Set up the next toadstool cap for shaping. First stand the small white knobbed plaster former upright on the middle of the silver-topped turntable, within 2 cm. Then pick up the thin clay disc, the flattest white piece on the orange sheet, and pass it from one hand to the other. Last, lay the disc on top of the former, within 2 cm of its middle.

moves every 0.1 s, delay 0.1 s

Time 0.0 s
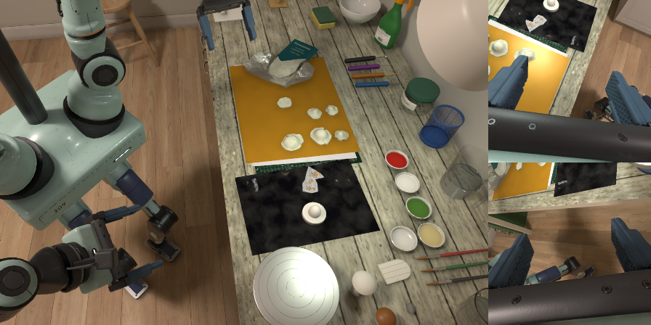C555 R457654317556561556541539417094e368582319 L494639432527566429407499464094e421570436

hold
L501501500
L504503499
L510508498501499501500
L519515496503498501500
L528522494504496501500
L536529490505495501500
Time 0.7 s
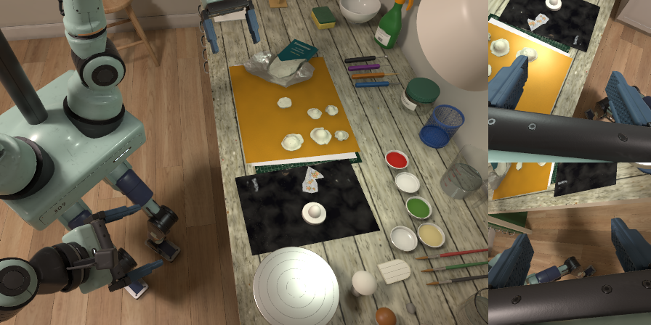C555 R457654317556561556541539417094e368582319 L498641431527567431407499463094e423570437

L543535486505494501500
L549540480506493501500
L554544474506492501500
L557547466506490500500
L558549458505489499500
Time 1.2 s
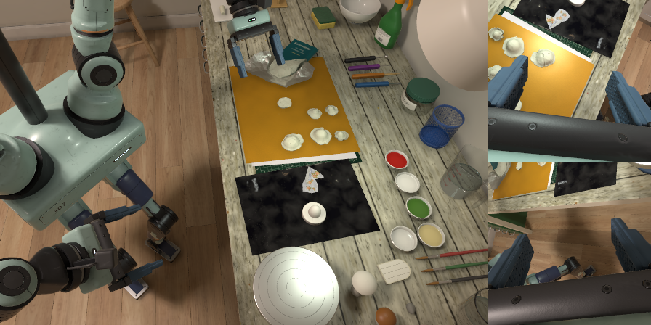C555 R457654317556561556541539417094e368582319 L515655425531572438411500455094e434573442

L558550450504488498500
L555548442503487498500
L550546436502486497500
L544543431501485497500
L537539428500484497500e548533494
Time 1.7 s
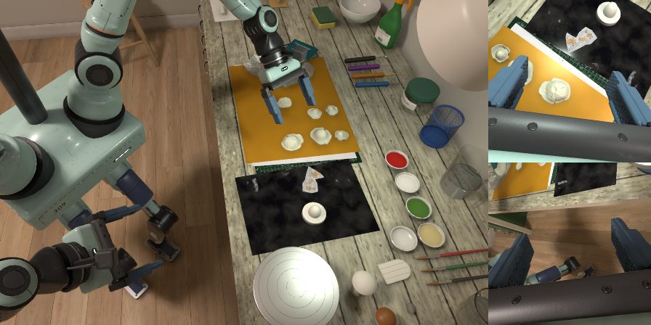C555 R457654317556561556541539417094e368582319 L536674405542574447419504442094e452582446

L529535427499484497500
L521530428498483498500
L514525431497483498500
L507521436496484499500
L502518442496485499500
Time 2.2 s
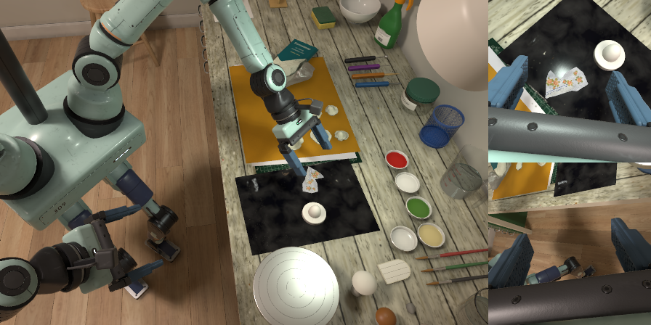C555 R457654317556561556541539417094e368582319 L545687377554572456433505426094e470595442

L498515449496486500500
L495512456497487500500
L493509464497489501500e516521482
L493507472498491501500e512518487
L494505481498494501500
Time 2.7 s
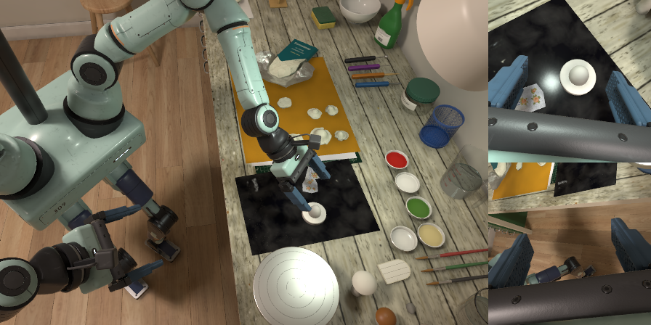C555 R457654317556561556541539417094e368582319 L544692359561570463447501415094e479606435

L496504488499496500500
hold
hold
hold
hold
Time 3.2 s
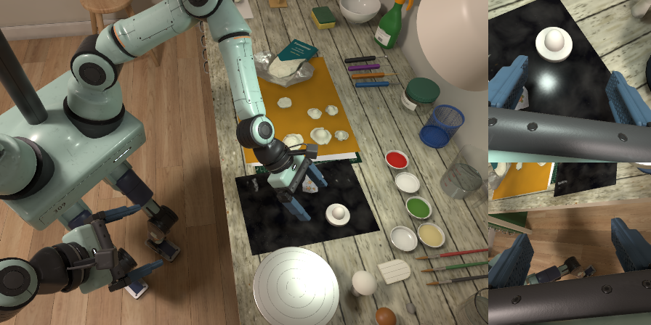C555 R457654317556561556541539417094e368582319 L543693355562570465451500413094e482610433

L513497499500500500495
L527495497500500500489
L542496495
L549502494
L542514494
L530525495
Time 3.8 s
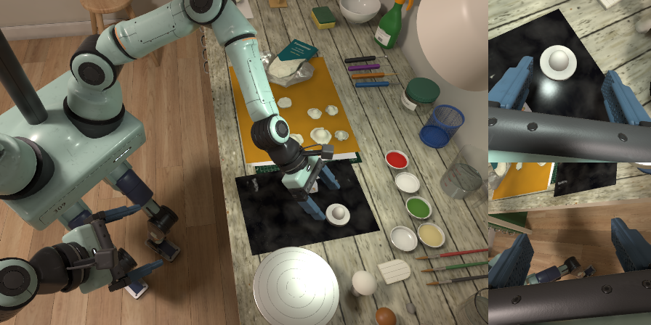C555 R457654317556561556541539417094e368582319 L553693354562570465451500413083e483613430

L516530496
L508527497
L504518499
hold
hold
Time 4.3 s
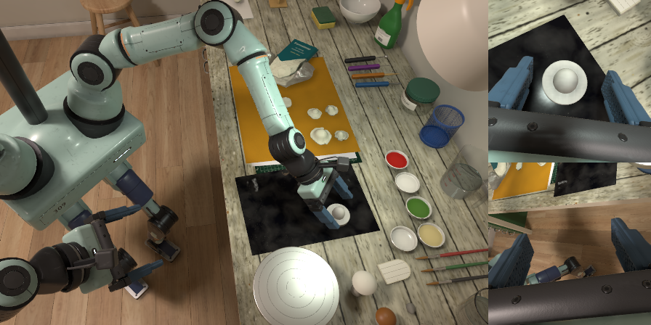C555 R457654317556561556541539417094e368582319 L561702352562570465451500413083e487622426

L500501500500500500460
L500500500500500500460
L500500500500500500460
L500500500500500500460
L500500500500500500465
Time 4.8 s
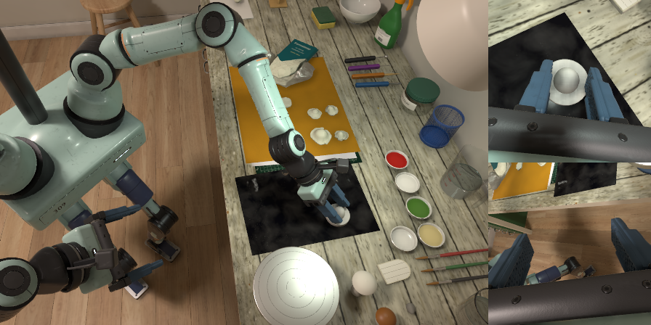C555 R457654317556561556541539417094e368582319 L561703352562570465451500413035e488623426

hold
hold
hold
hold
hold
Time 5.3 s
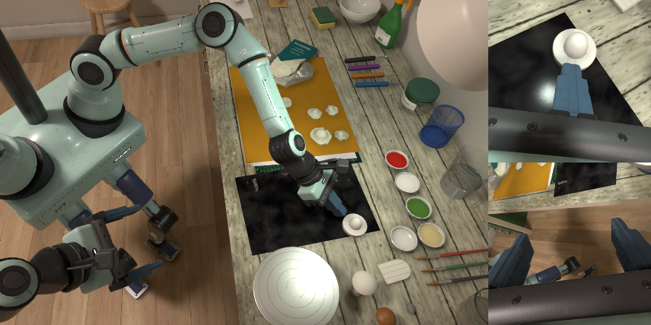C555 R457654317556561556541539417094e368582319 L561703352562570465451500413000e488623426

hold
L500500500500500500540
L500500500500500500540
L500500500500500500540
L500500500500500500540
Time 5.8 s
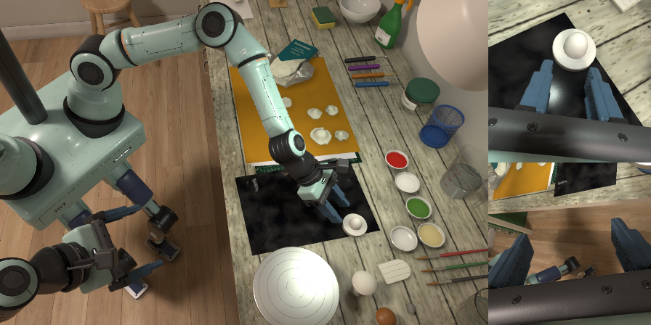C555 R457654317556561556541539417094e368582319 L561703352562570465451500413054e488623426

L500500500500500500524
hold
L507502495
L519504487
L528507480500500499500
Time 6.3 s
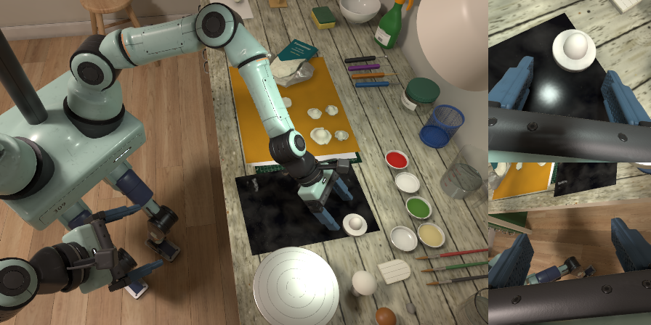C555 R457654317556561556541539417094e368582319 L561703352562570465451500413082e488623426

L530508479
L525507484
L515505491
hold
hold
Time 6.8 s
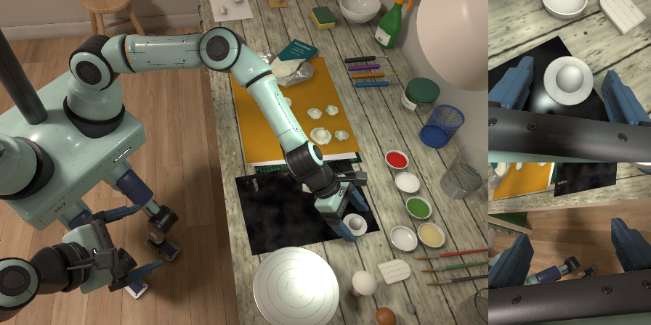C555 R457654317556561556541539417094e368582319 L571705346563570465451500413082e489632418

L501500499499500500460
L501500500500500500460
L501500500500500500460
L500500500500500500490
L500500500500500500490
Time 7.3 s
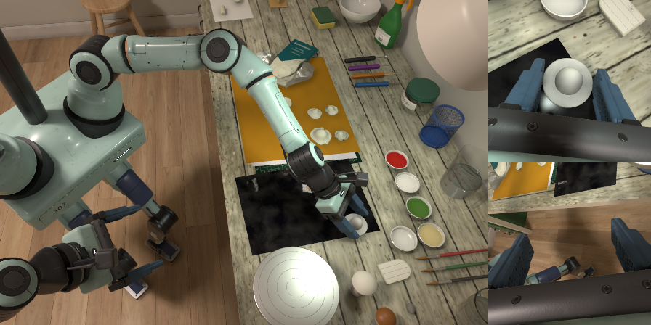C555 R457654317556561556541539417094e368582319 L571706345563569465451500413058e490633417

L500500500500500500490
L500500500
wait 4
L498485498
L496470496
L493451492
L488442488500501500500
L480441479500503500500
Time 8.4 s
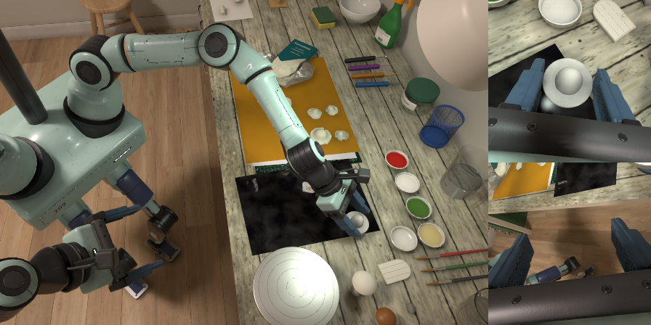C555 R457654317556561556541539417094e368582319 L570699345563569465451500413058e489629418

L470447469500505500500
L461462459500508500500
L454477452500510500500
L451489448500511501500
L449495446500512500500
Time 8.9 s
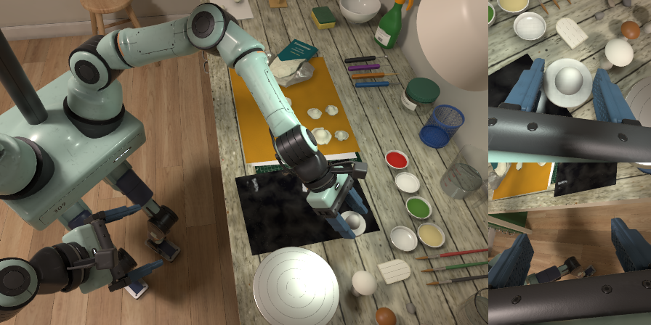C555 R457654317556561556541539417094e368582319 L559681333560569460445500417058e484618416

L448498446500512500500e495500480
L447500446500512500500e496502478
L448503447500512500500
L452507450500512500500
L462518461500509500500
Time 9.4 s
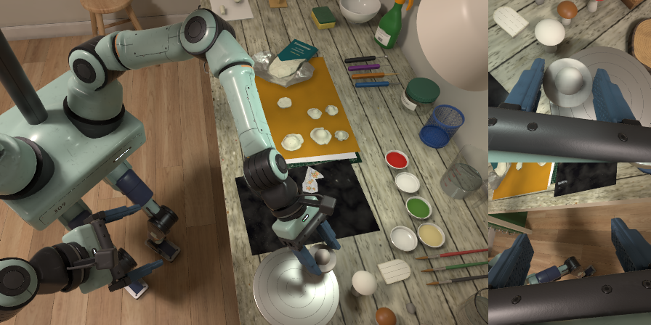C555 R457654317556561556541539417094e368582319 L540679313553569452433500426058e482617408

L475526474500506500500
L487528487
L494523494
L498514498
hold
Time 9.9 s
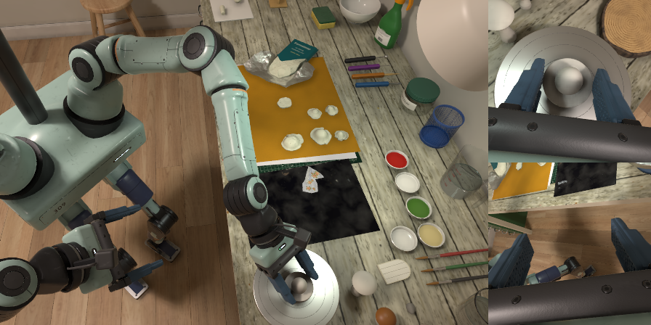C555 R457654317556561556541539417094e368582319 L529687303549570448427500432058e482621401

hold
hold
L500503500500500500523
hold
hold
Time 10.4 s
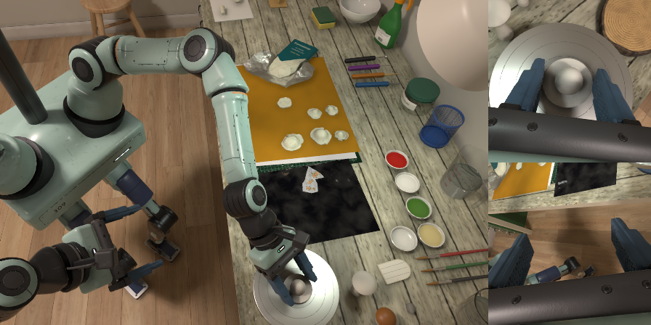C555 R457654317556561556541539417094e368582319 L529689302549569447427500432070e482622401

hold
L500498501
L497486504
L495471509
L492458521500498500500
L492455535500495501497
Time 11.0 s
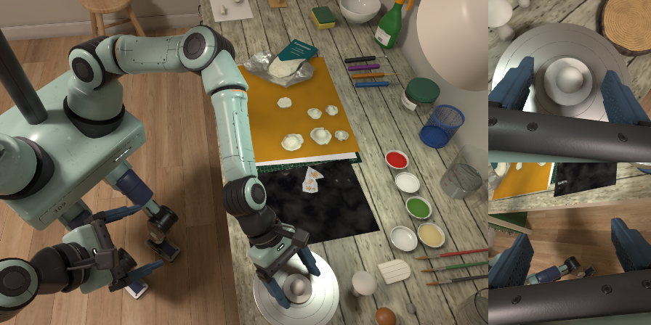C555 R457654317556561556541539417094e368582319 L529686303549569447427500432081e481620402

L494465552501491501500
L498480565501488501500
L500493573501486501500
L503502576501485501497
L503505578501484502500
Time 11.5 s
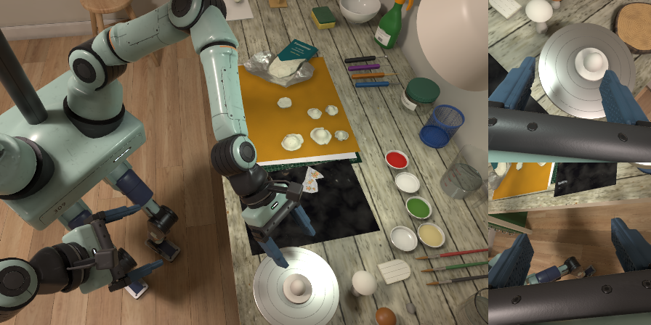C555 R457654317556561556541539417094e368582319 L527674322554570453434500425078e477604416

L504507578501484502500
L504507579501484502500
L503507579500484501497
L503507578500484501500
L503507578501484501500
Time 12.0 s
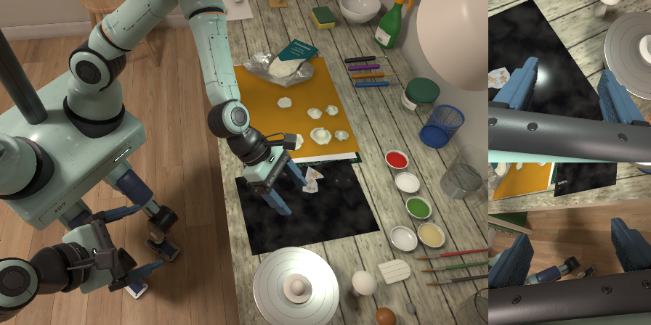C555 R457654317556561556541539418094e368582319 L528676351561571465451499413072e469593430

L503507578501484502500
L503507578501484502497
L502507578501484502500
L502507578501484501500
L502509578501484501500
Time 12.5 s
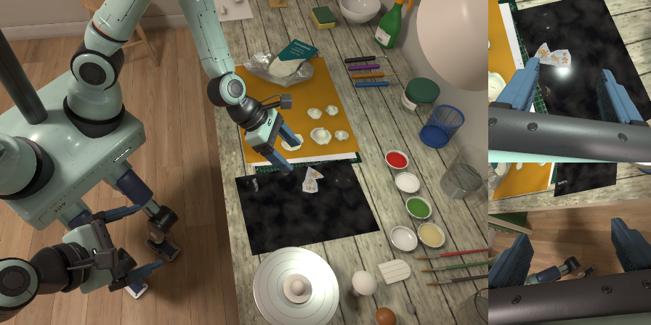C555 R457654317556561556541539417094e368582319 L530679381566572479471499404069e460586438

L502510578500484501500
L502513577500485501500
L502516576500485501497
L502519576501486501500
L502521575501486501500
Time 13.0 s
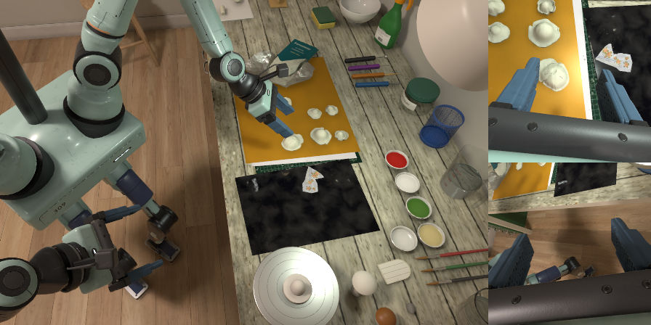C555 R457654317556561556541539417094e368582319 L531683410568573493491499400066e453582443

L501521574501486501500
L501521572500487501500
L501519565500488501500
L501516555500490501500
L500511537
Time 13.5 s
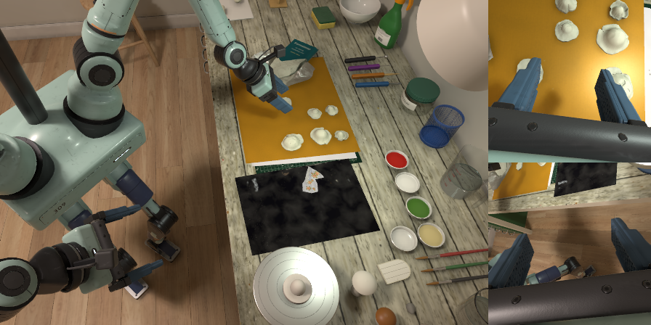C555 R457654317556561556541539417094e368582319 L532691438567574505508499400066e454584448

hold
L500502508501498500500
hold
hold
L500500500500500500500
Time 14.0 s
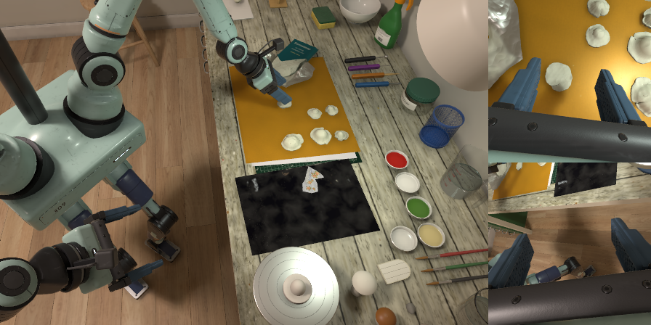C555 R457654317556561556541539417094e368582319 L532693447566574510514500401066e456585450

hold
hold
hold
L504511505500500500489e508509510
L508521509500500500487e516518516
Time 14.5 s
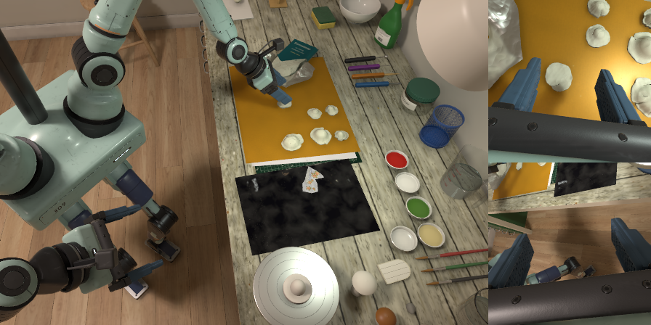C555 R457654317556561556541539417094e368582319 L532693447566574510514500401066e456585450

L510531511
L509534509
L507530505
L504523502
L502514501
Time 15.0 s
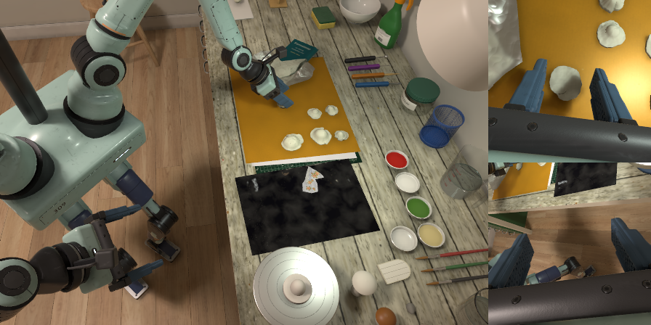C555 R457654317556561556541539417094e368582319 L535703450566574510514500401053e463593456

hold
hold
hold
hold
L500501500
L500500500500500501497
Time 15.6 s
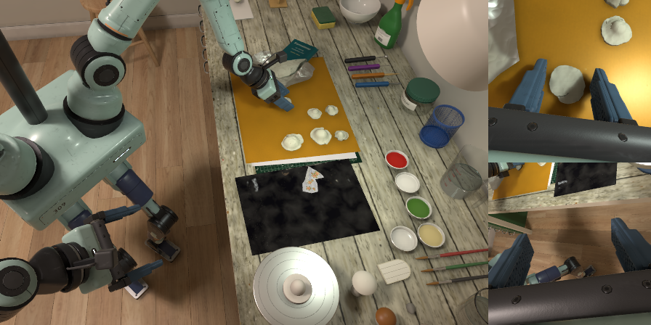C555 R456654317556561556541539417094e368582319 L536706451567574510514500401053e465596457

L500500500500500501496
hold
L500500500500500500497
hold
L500500500500500500497
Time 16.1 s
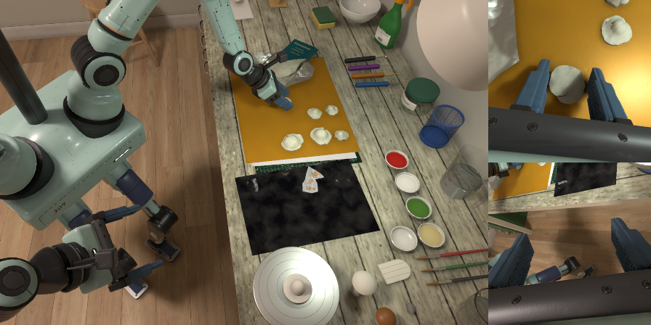C555 R457654317556561556541539417094e368582319 L536706451566574510514500401046e465596457

hold
L499500500500500500497
hold
hold
hold
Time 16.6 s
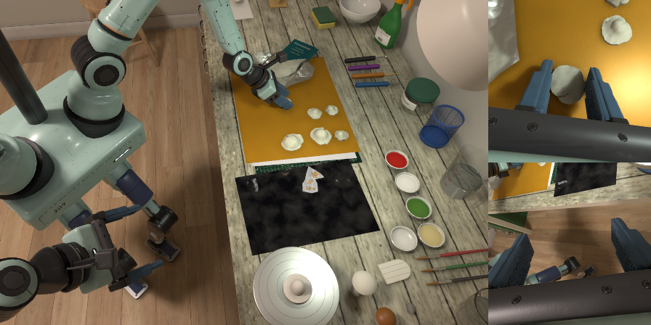C555 R457654317556561556541539417094e368582319 L536706451566574510514500401041e465596457

hold
L500491498499500501500
L499481494497500501500
L498466487494499502500
L496456478491499503500
L493453465486498505500
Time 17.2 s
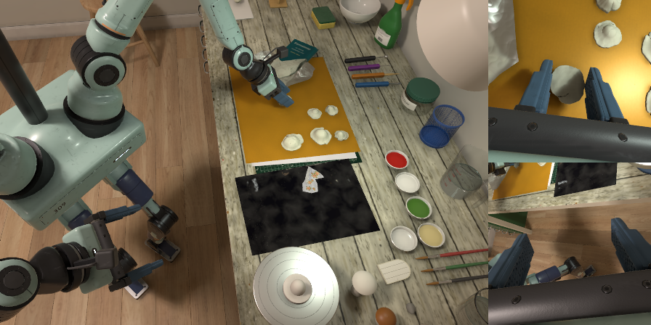C555 R457654317556561556541539417094e368582319 L535700449565575507515497401041e462592455

L491456452481498507500
L488465441477498509500
R502500500501500499497 L487473436475498509500
R512500503506500496500 L487479433474497509500
R523500505513500492496 L487481433474497509500
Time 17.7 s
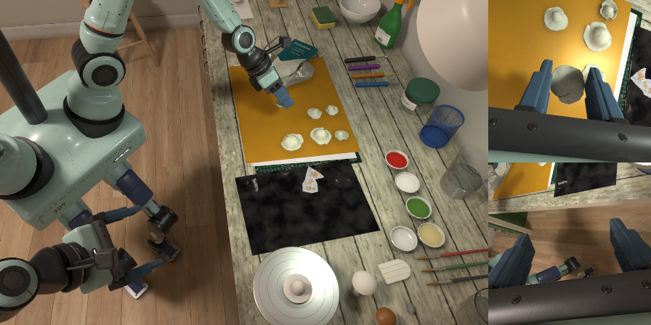C555 R457654317556560557541539418091e368582319 L531685430558581489519473406041e450581447

R533500507518500489500 L487481432474497509500
R538499507521500487497 L487481432474498509500
R540499507522500486500 L487481432474498509500
R540498507522500486497 L487481432474498509500
R539498506522500486500 L488480432474498509500
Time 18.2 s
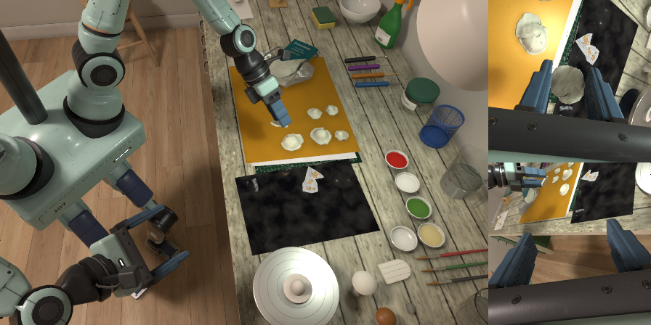C555 R469653320563537568548551429081e378589312 L526678404549579463528446420041e447579444

R539498506522500486496 L488480433474498509500
R538498505522500486500 L488479433474498509500
R538498506522500486497 L487479434474497510500
R538498505522500486500 L487479434474497509500
R538499505522500486497 L487479434474497510500
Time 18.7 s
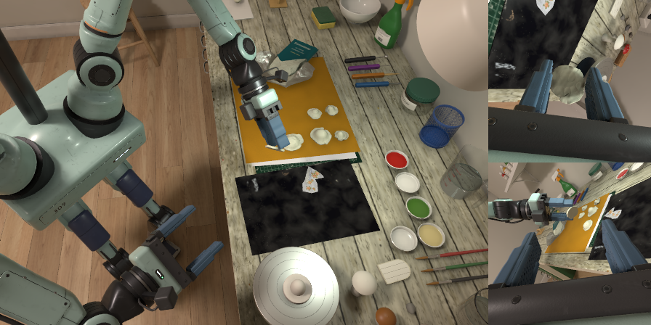C555 R484653322566504575559560445074e390603304 L521671378541568440538427443041e449580443

R538498504522500486500 L488478434474498509500
R537498504522501486496 L488478435474498509500
R537498503522501486500 L488477435474497509500
R537499503522501486497 L488478436474497509500
R536499503521500486500 L489478439475497509500
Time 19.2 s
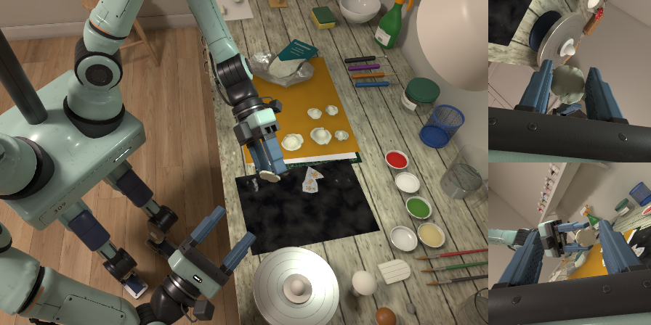C555 R499652324564470571570561463064e402622299 L516662353536549421549418472041e456584443

R534499503520500487500 L490481444478497508500
R525500502515500491500 L493486461484498506500
R514500501 L496492478
hold
hold
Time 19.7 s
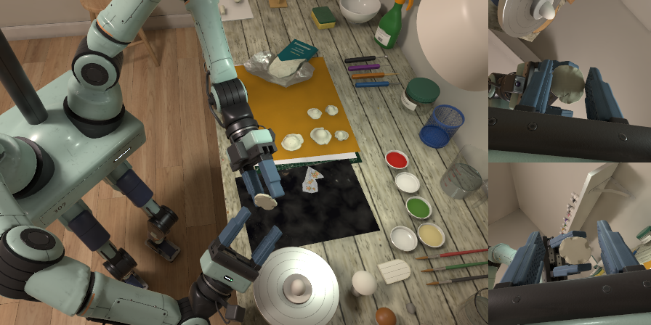C555 R509652324558448563578557475064e413641302 L513657336535533412557418492041e465590439

hold
hold
R503501513500500500497
R506502525500500500496
R507502533
R507502531500500500497
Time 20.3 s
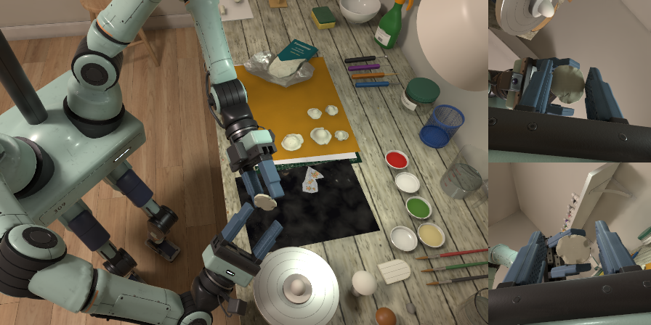C555 R510652328558447562578557475060e414642303 L513656336534532412557418493041e465590439

R504501521
hold
hold
R501500502500500500497
R500500501500500500496
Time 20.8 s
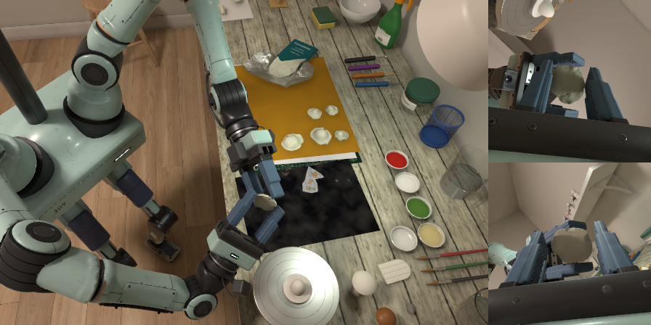C555 R511652335558447562578557475054e416641304 L513656336534532412557418493041e465590439

hold
R500500500500500500497
hold
R500500500500500500497
hold
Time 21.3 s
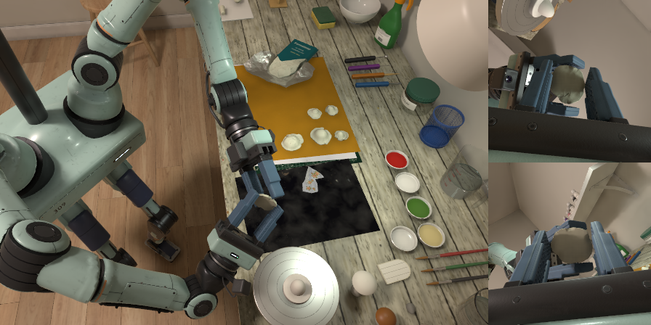C555 R512652335558447562578557475047e416641304 L513656336534532412557418493041e465590439

R500500500500500500497
hold
hold
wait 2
L500500500500500500518
hold
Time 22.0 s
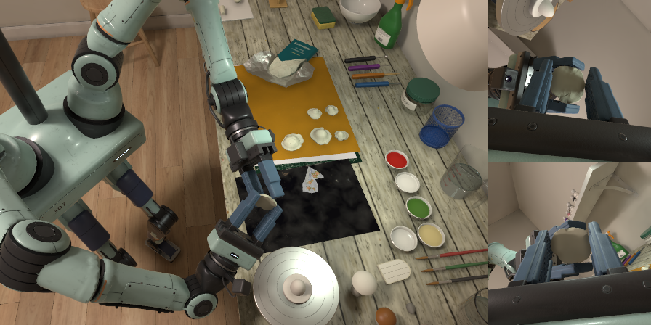C555 R512652335558447562578557475044e416641304 L513656336534532412557418493042e465590439

hold
hold
R500502494497501502500 L502500508
R501504485493504505500 L505501522
R501507476488506509500 L507496541
R502509471484508511500 L506489556
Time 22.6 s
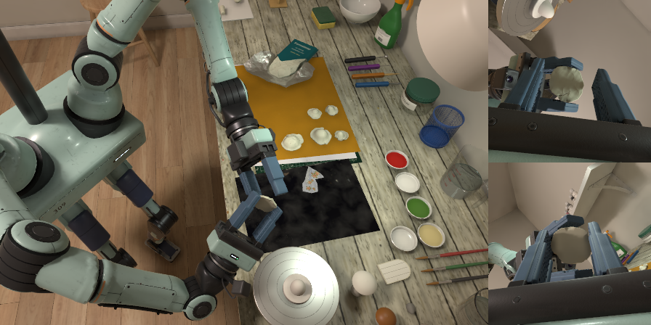C555 R512653334559450563577558473044e415640304 L513656338534532412557418493059e464590440

R503511472482509513500 L503480564
R504512474481510514500 L500475567500500500500
R505513479480511514500 L498473562
R506513484480510514500 L497475555
R507513487480510514500 L497480540
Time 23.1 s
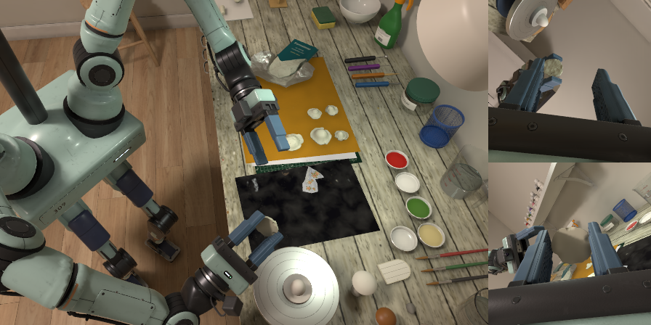C555 R513657324573475563563561452044e410629302 L515650361535532412557418493059e449580443

R507513488480510514500 L498488524
R507513488480510514500e495467513 L499494511
R506514488480510514500
R506514488481510514500
R506514488481511515500
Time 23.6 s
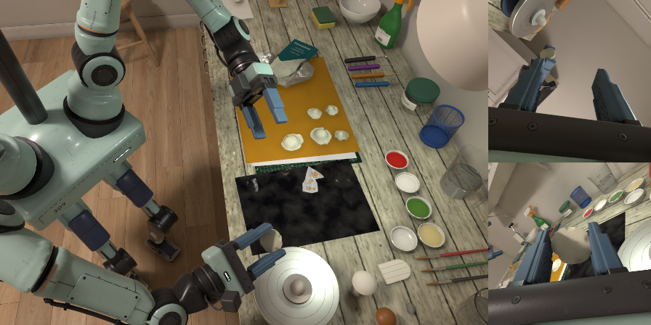C555 R515662319583505556544555429044e407617305 L514645371535532412557418493059e441576440

R506513487481511515500
R505512487480511515500
R505512486480510514500
R505513486480510514500
R505512486480510514500
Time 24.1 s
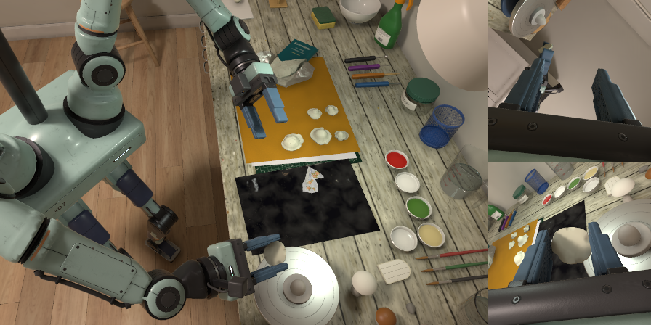C555 R517667314586534539523542412044e406608311 L514645371535532412557418493059e441576440

R504512486480510514500
R504511486480510514500
R503511485480510514500
R504511485480510514500
R503511485480511514500
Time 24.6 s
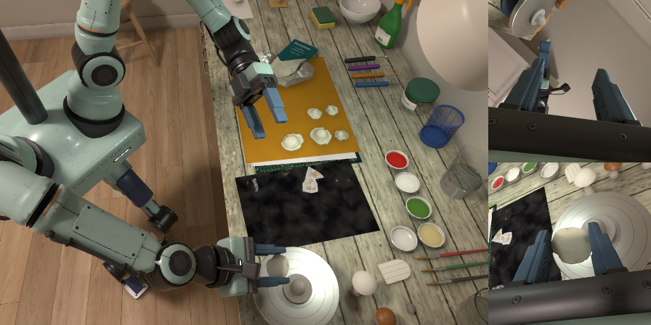C555 R519672309580557516506520402044e410602321 L514645371535532412557418493059e441576440

R503507487483509511500
R502503491489506507500
hold
hold
hold
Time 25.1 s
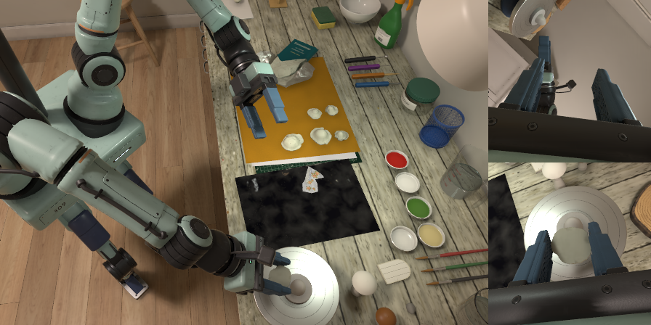C555 R520675304572569496494501400044e416600334 L514645371535532412557418493059e441576440

hold
R513504500
R525507499
R531515499
R529519500
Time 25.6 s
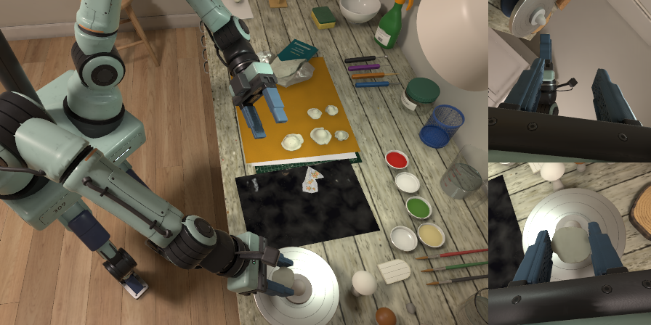C555 R522675304572569496494500400044e419603335 L514644371535532412557418493059e441576440

R519521499
R510517500
R504511500
R501506500
hold
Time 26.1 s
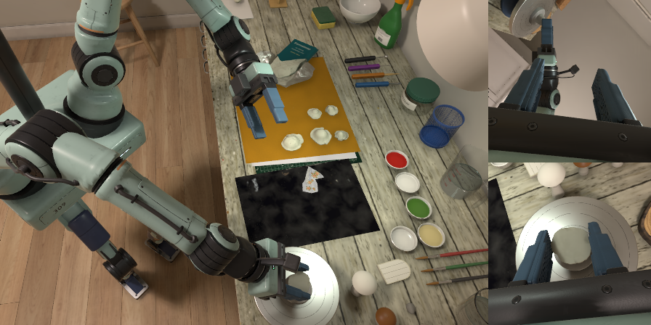C555 R530682304572569496494500400044e425612336 L514645371535532412557418493059e441576440

hold
hold
hold
R500500500500500500497
hold
R500499500500500500497
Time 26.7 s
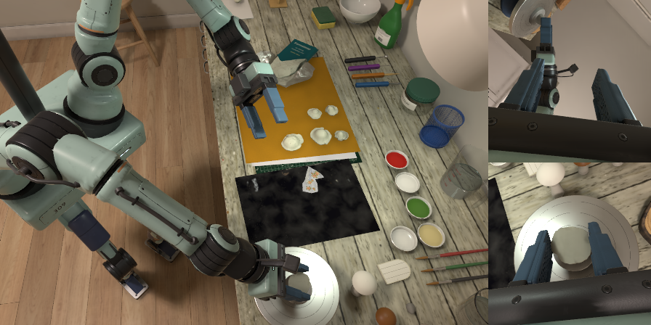C555 R530683304572569496494500400044e425612336 L514645371535532412557418493059e441576440

R500499500500500500522
hold
hold
hold
R499498500
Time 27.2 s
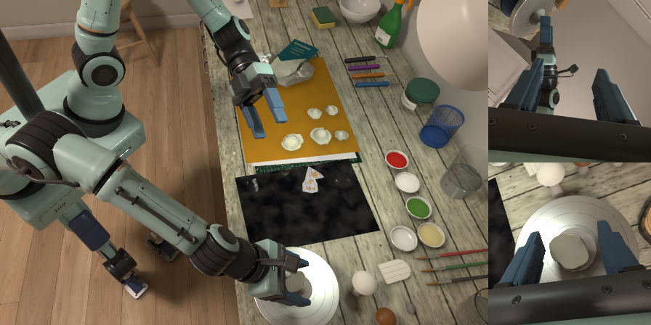C555 R530682304572569496494500400064e425612336 L514645371535532412557418493059e441576440

R495487500
R489475501
R478462501
R468456502
R459454502
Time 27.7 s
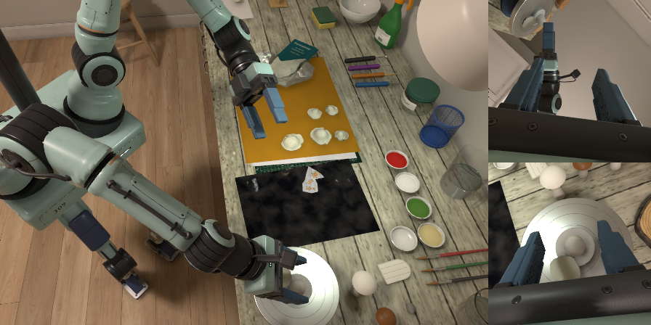C555 R527677304572569496494500400064e423607337 L514645371535532412557418493059e441576440

R454457503
R454462502
R460468502500500501500
R472479501
hold
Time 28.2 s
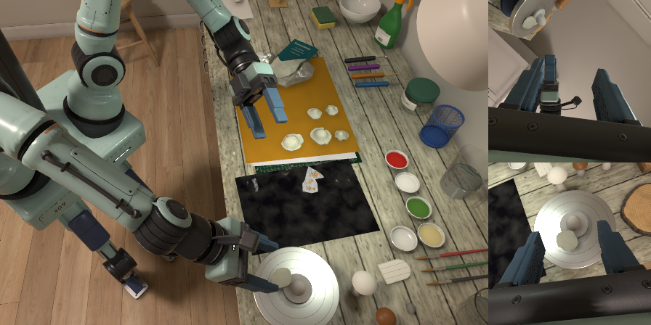C555 R511661305572569495494500400064e407590338 L514645371535532412557418493059e441576440

R494496501
hold
hold
hold
R506510502499507496500
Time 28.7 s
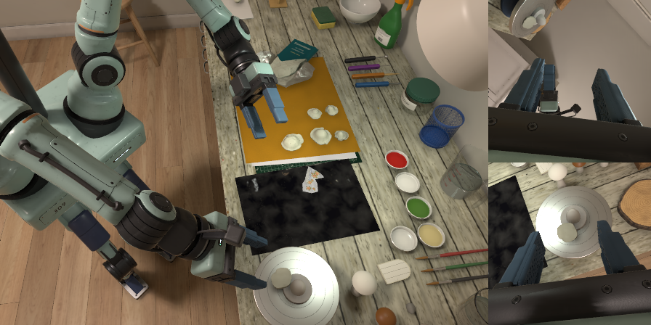C555 R508658306572569496494500400064e404587338 L514645371535532412557418493059e441576440

R511521504497514492500
R515532507496520490500
R515535507495523489500
R515536507495524489500
R515535507495524488500
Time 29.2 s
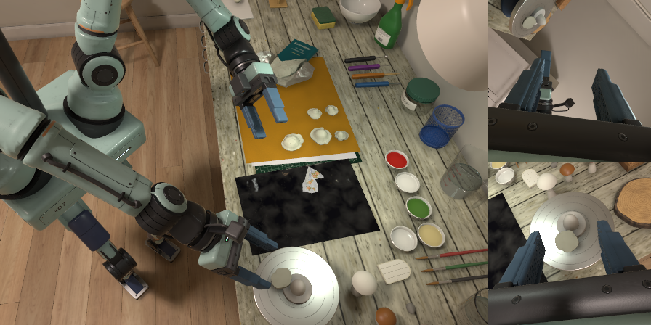C555 R512667307576561478474498403064e406589336 L514645371535532412557418493059e441576440

R515532508495524487500
R514531508495523487500
R510522506496517490500
R506513503
hold
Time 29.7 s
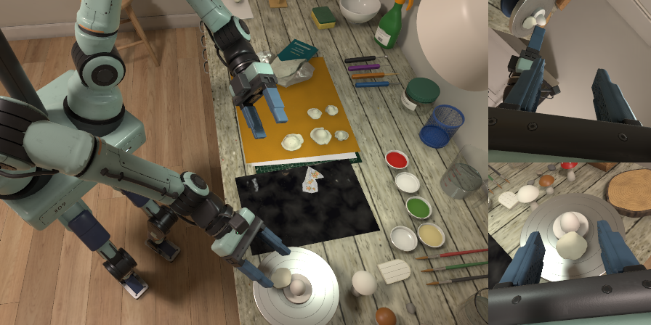C555 R517679310574548453447498415064e416601333 L514645371535532412557418493059e441576440

hold
hold
hold
R505511497500500500497
R510522495500500500496
R512528493
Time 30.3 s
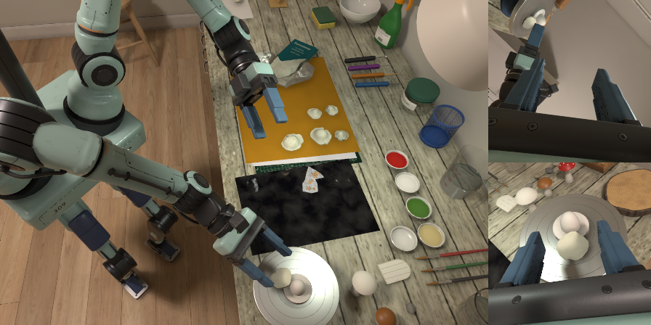C555 R518679310574547451446498416061e418603334 L514645371535532412557418493059e441576440

R511527494500500500497
R507518495
hold
hold
hold
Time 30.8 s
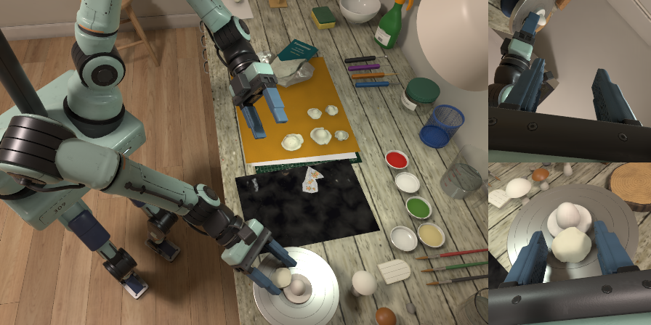C555 R522688308574547451446498416057e423610333 L514645371535532412557418493059e441576440

hold
R500500500500500500497
hold
R500500500500500500497
hold
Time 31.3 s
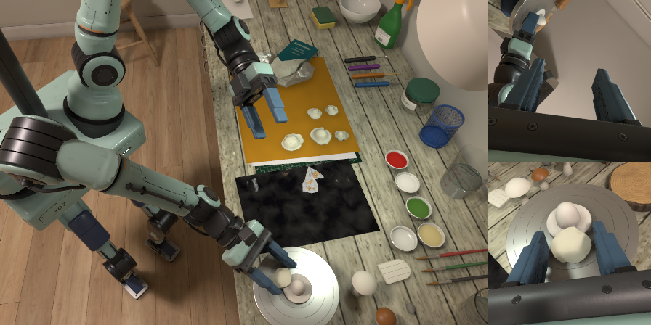C555 R522688308574547451446498416051e423610333 L514645371535532412557418493059e441576440

R500500500500500500497
hold
R500500500500500500497
hold
hold
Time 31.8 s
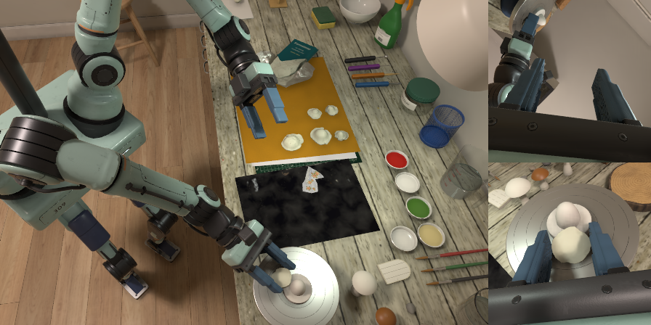C555 R522688308574547451446498416045e423610333 L514645371535532412557418493059e441576440

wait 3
R499493500503500505500e496490507
R498486500506500510500
R499478500509500513500e490479510
R500474500511500515500e489483503
R504474499512500515500e491492491
R508474497512500515500e494503482
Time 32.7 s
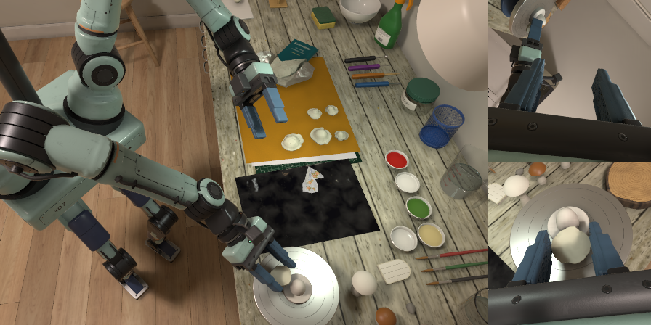C555 R521683307568558455445498416045e421605336 L514644371535532412557418493059e441576440

R508481498510499513500e498509481
R505488499507498509500e499508486
hold
R500499500502499502500
hold
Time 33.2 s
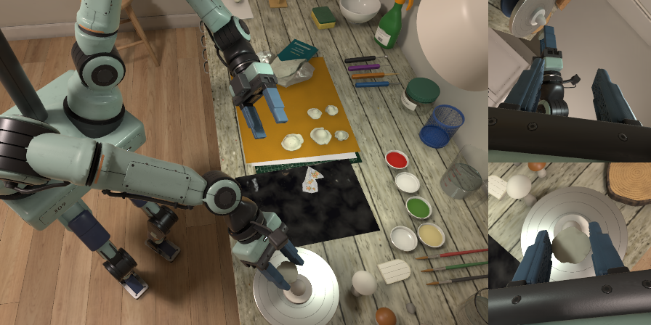C555 R523676307558572463446500416045e419607330 L514645371535532412557418493059e441576440

R500500500
hold
hold
R506501497
R515504491
R519509488
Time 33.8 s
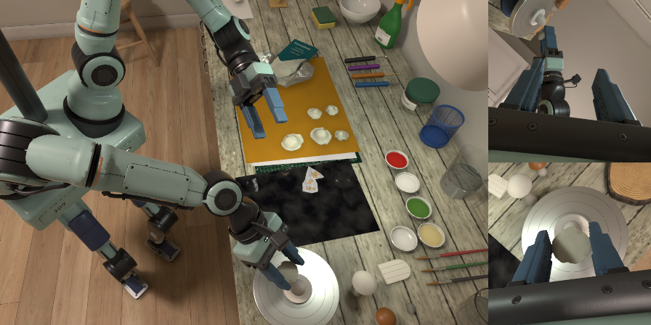C555 R524676306558573463446500416045e419607330 L514644371535532412557418493059e441576440

R519515488
R513516491
R508515496
R503510497
R501506499
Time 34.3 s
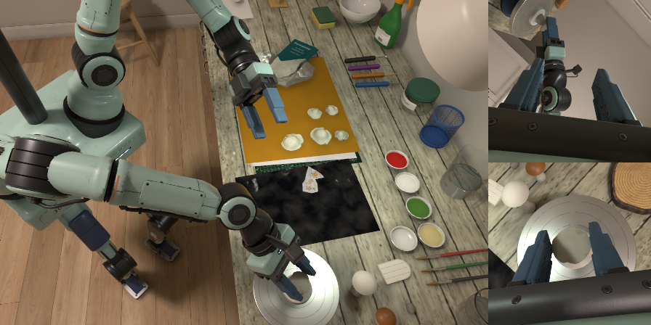C555 R530681303557573464446500416045e424615329 L514645371535532412557418493059e441576440

hold
hold
hold
R500500500500500500497
R500501500
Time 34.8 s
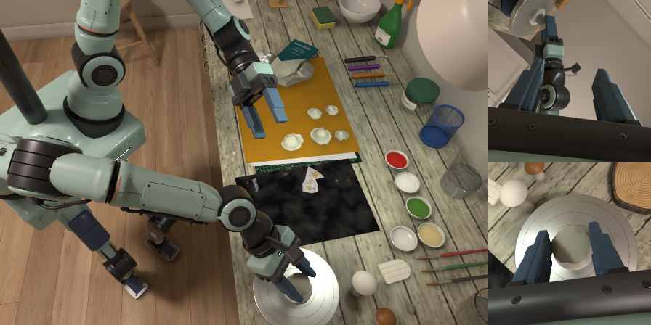C555 R530682302558573463446500416045e425616329 L514645371535532412557418493059e441576440

R500501500500500500497
R500502500
R500502500
R500502500
hold
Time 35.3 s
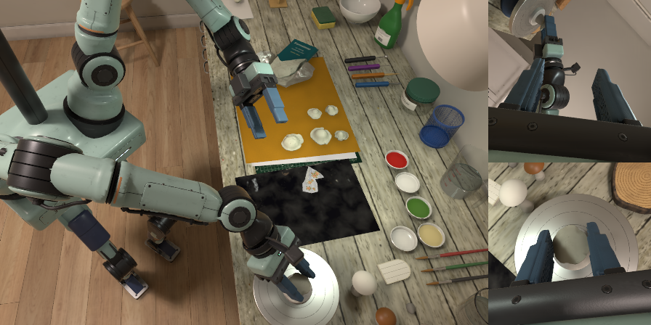C555 R530683302558573463446500416041e425616329 L514645371535532412557418493059e441576440

hold
hold
R500500500500500500505
hold
hold
hold
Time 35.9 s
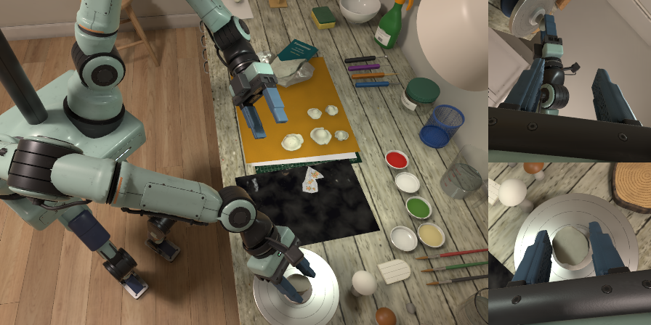C555 R530683302558573463446500416046e425616329 L514645371535532412557418493059e441576440

R500499500500500500518
hold
hold
hold
R497487503
R492474506
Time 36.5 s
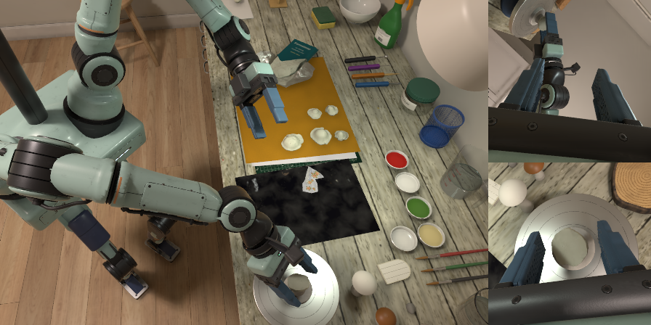C555 R530683302558573463446500416064e425616329 L514645371535532412557418493059e441576440

R483460512
R474454516
R465454521
R460457524
R460462524
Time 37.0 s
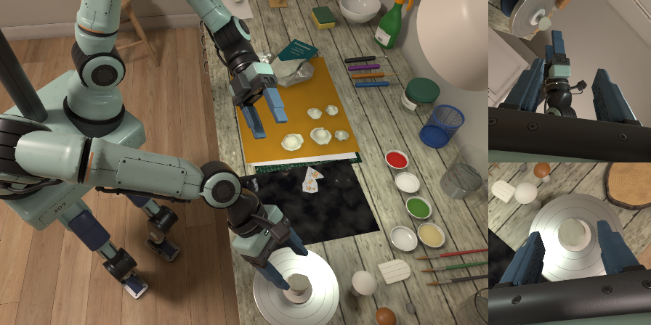C555 R522668308558573463446500416064e418605329 L514645371535532412557418493059e441576440

R464469522
R475479515
R486489509
hold
hold
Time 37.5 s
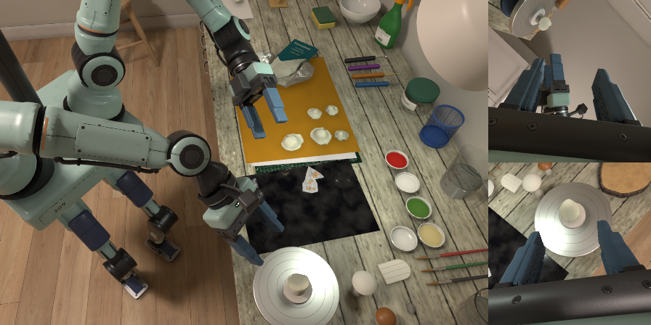C555 R511658314558573463446500416064e406592331 L514645371535532412557418493059e441576440

hold
hold
hold
hold
hold
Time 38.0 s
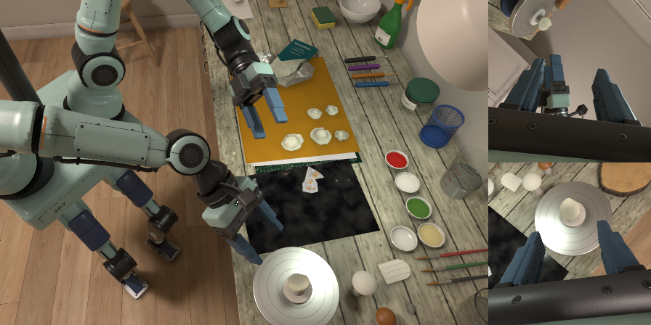C555 R511658315558573463446500416064e406592331 L514645371535532412557418493059e441576440

hold
hold
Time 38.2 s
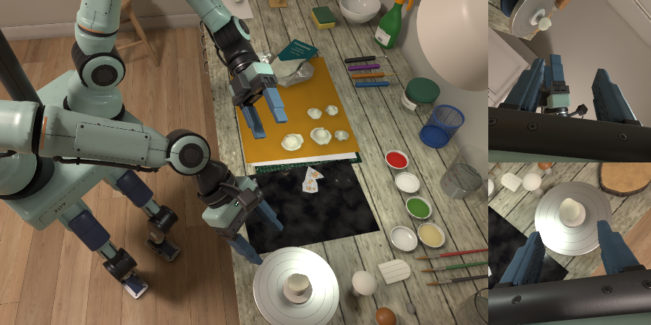C555 R511658315558573463446500416064e406592331 L514645371535532412557418493059e441576440

hold
hold
hold
hold
hold
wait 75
done
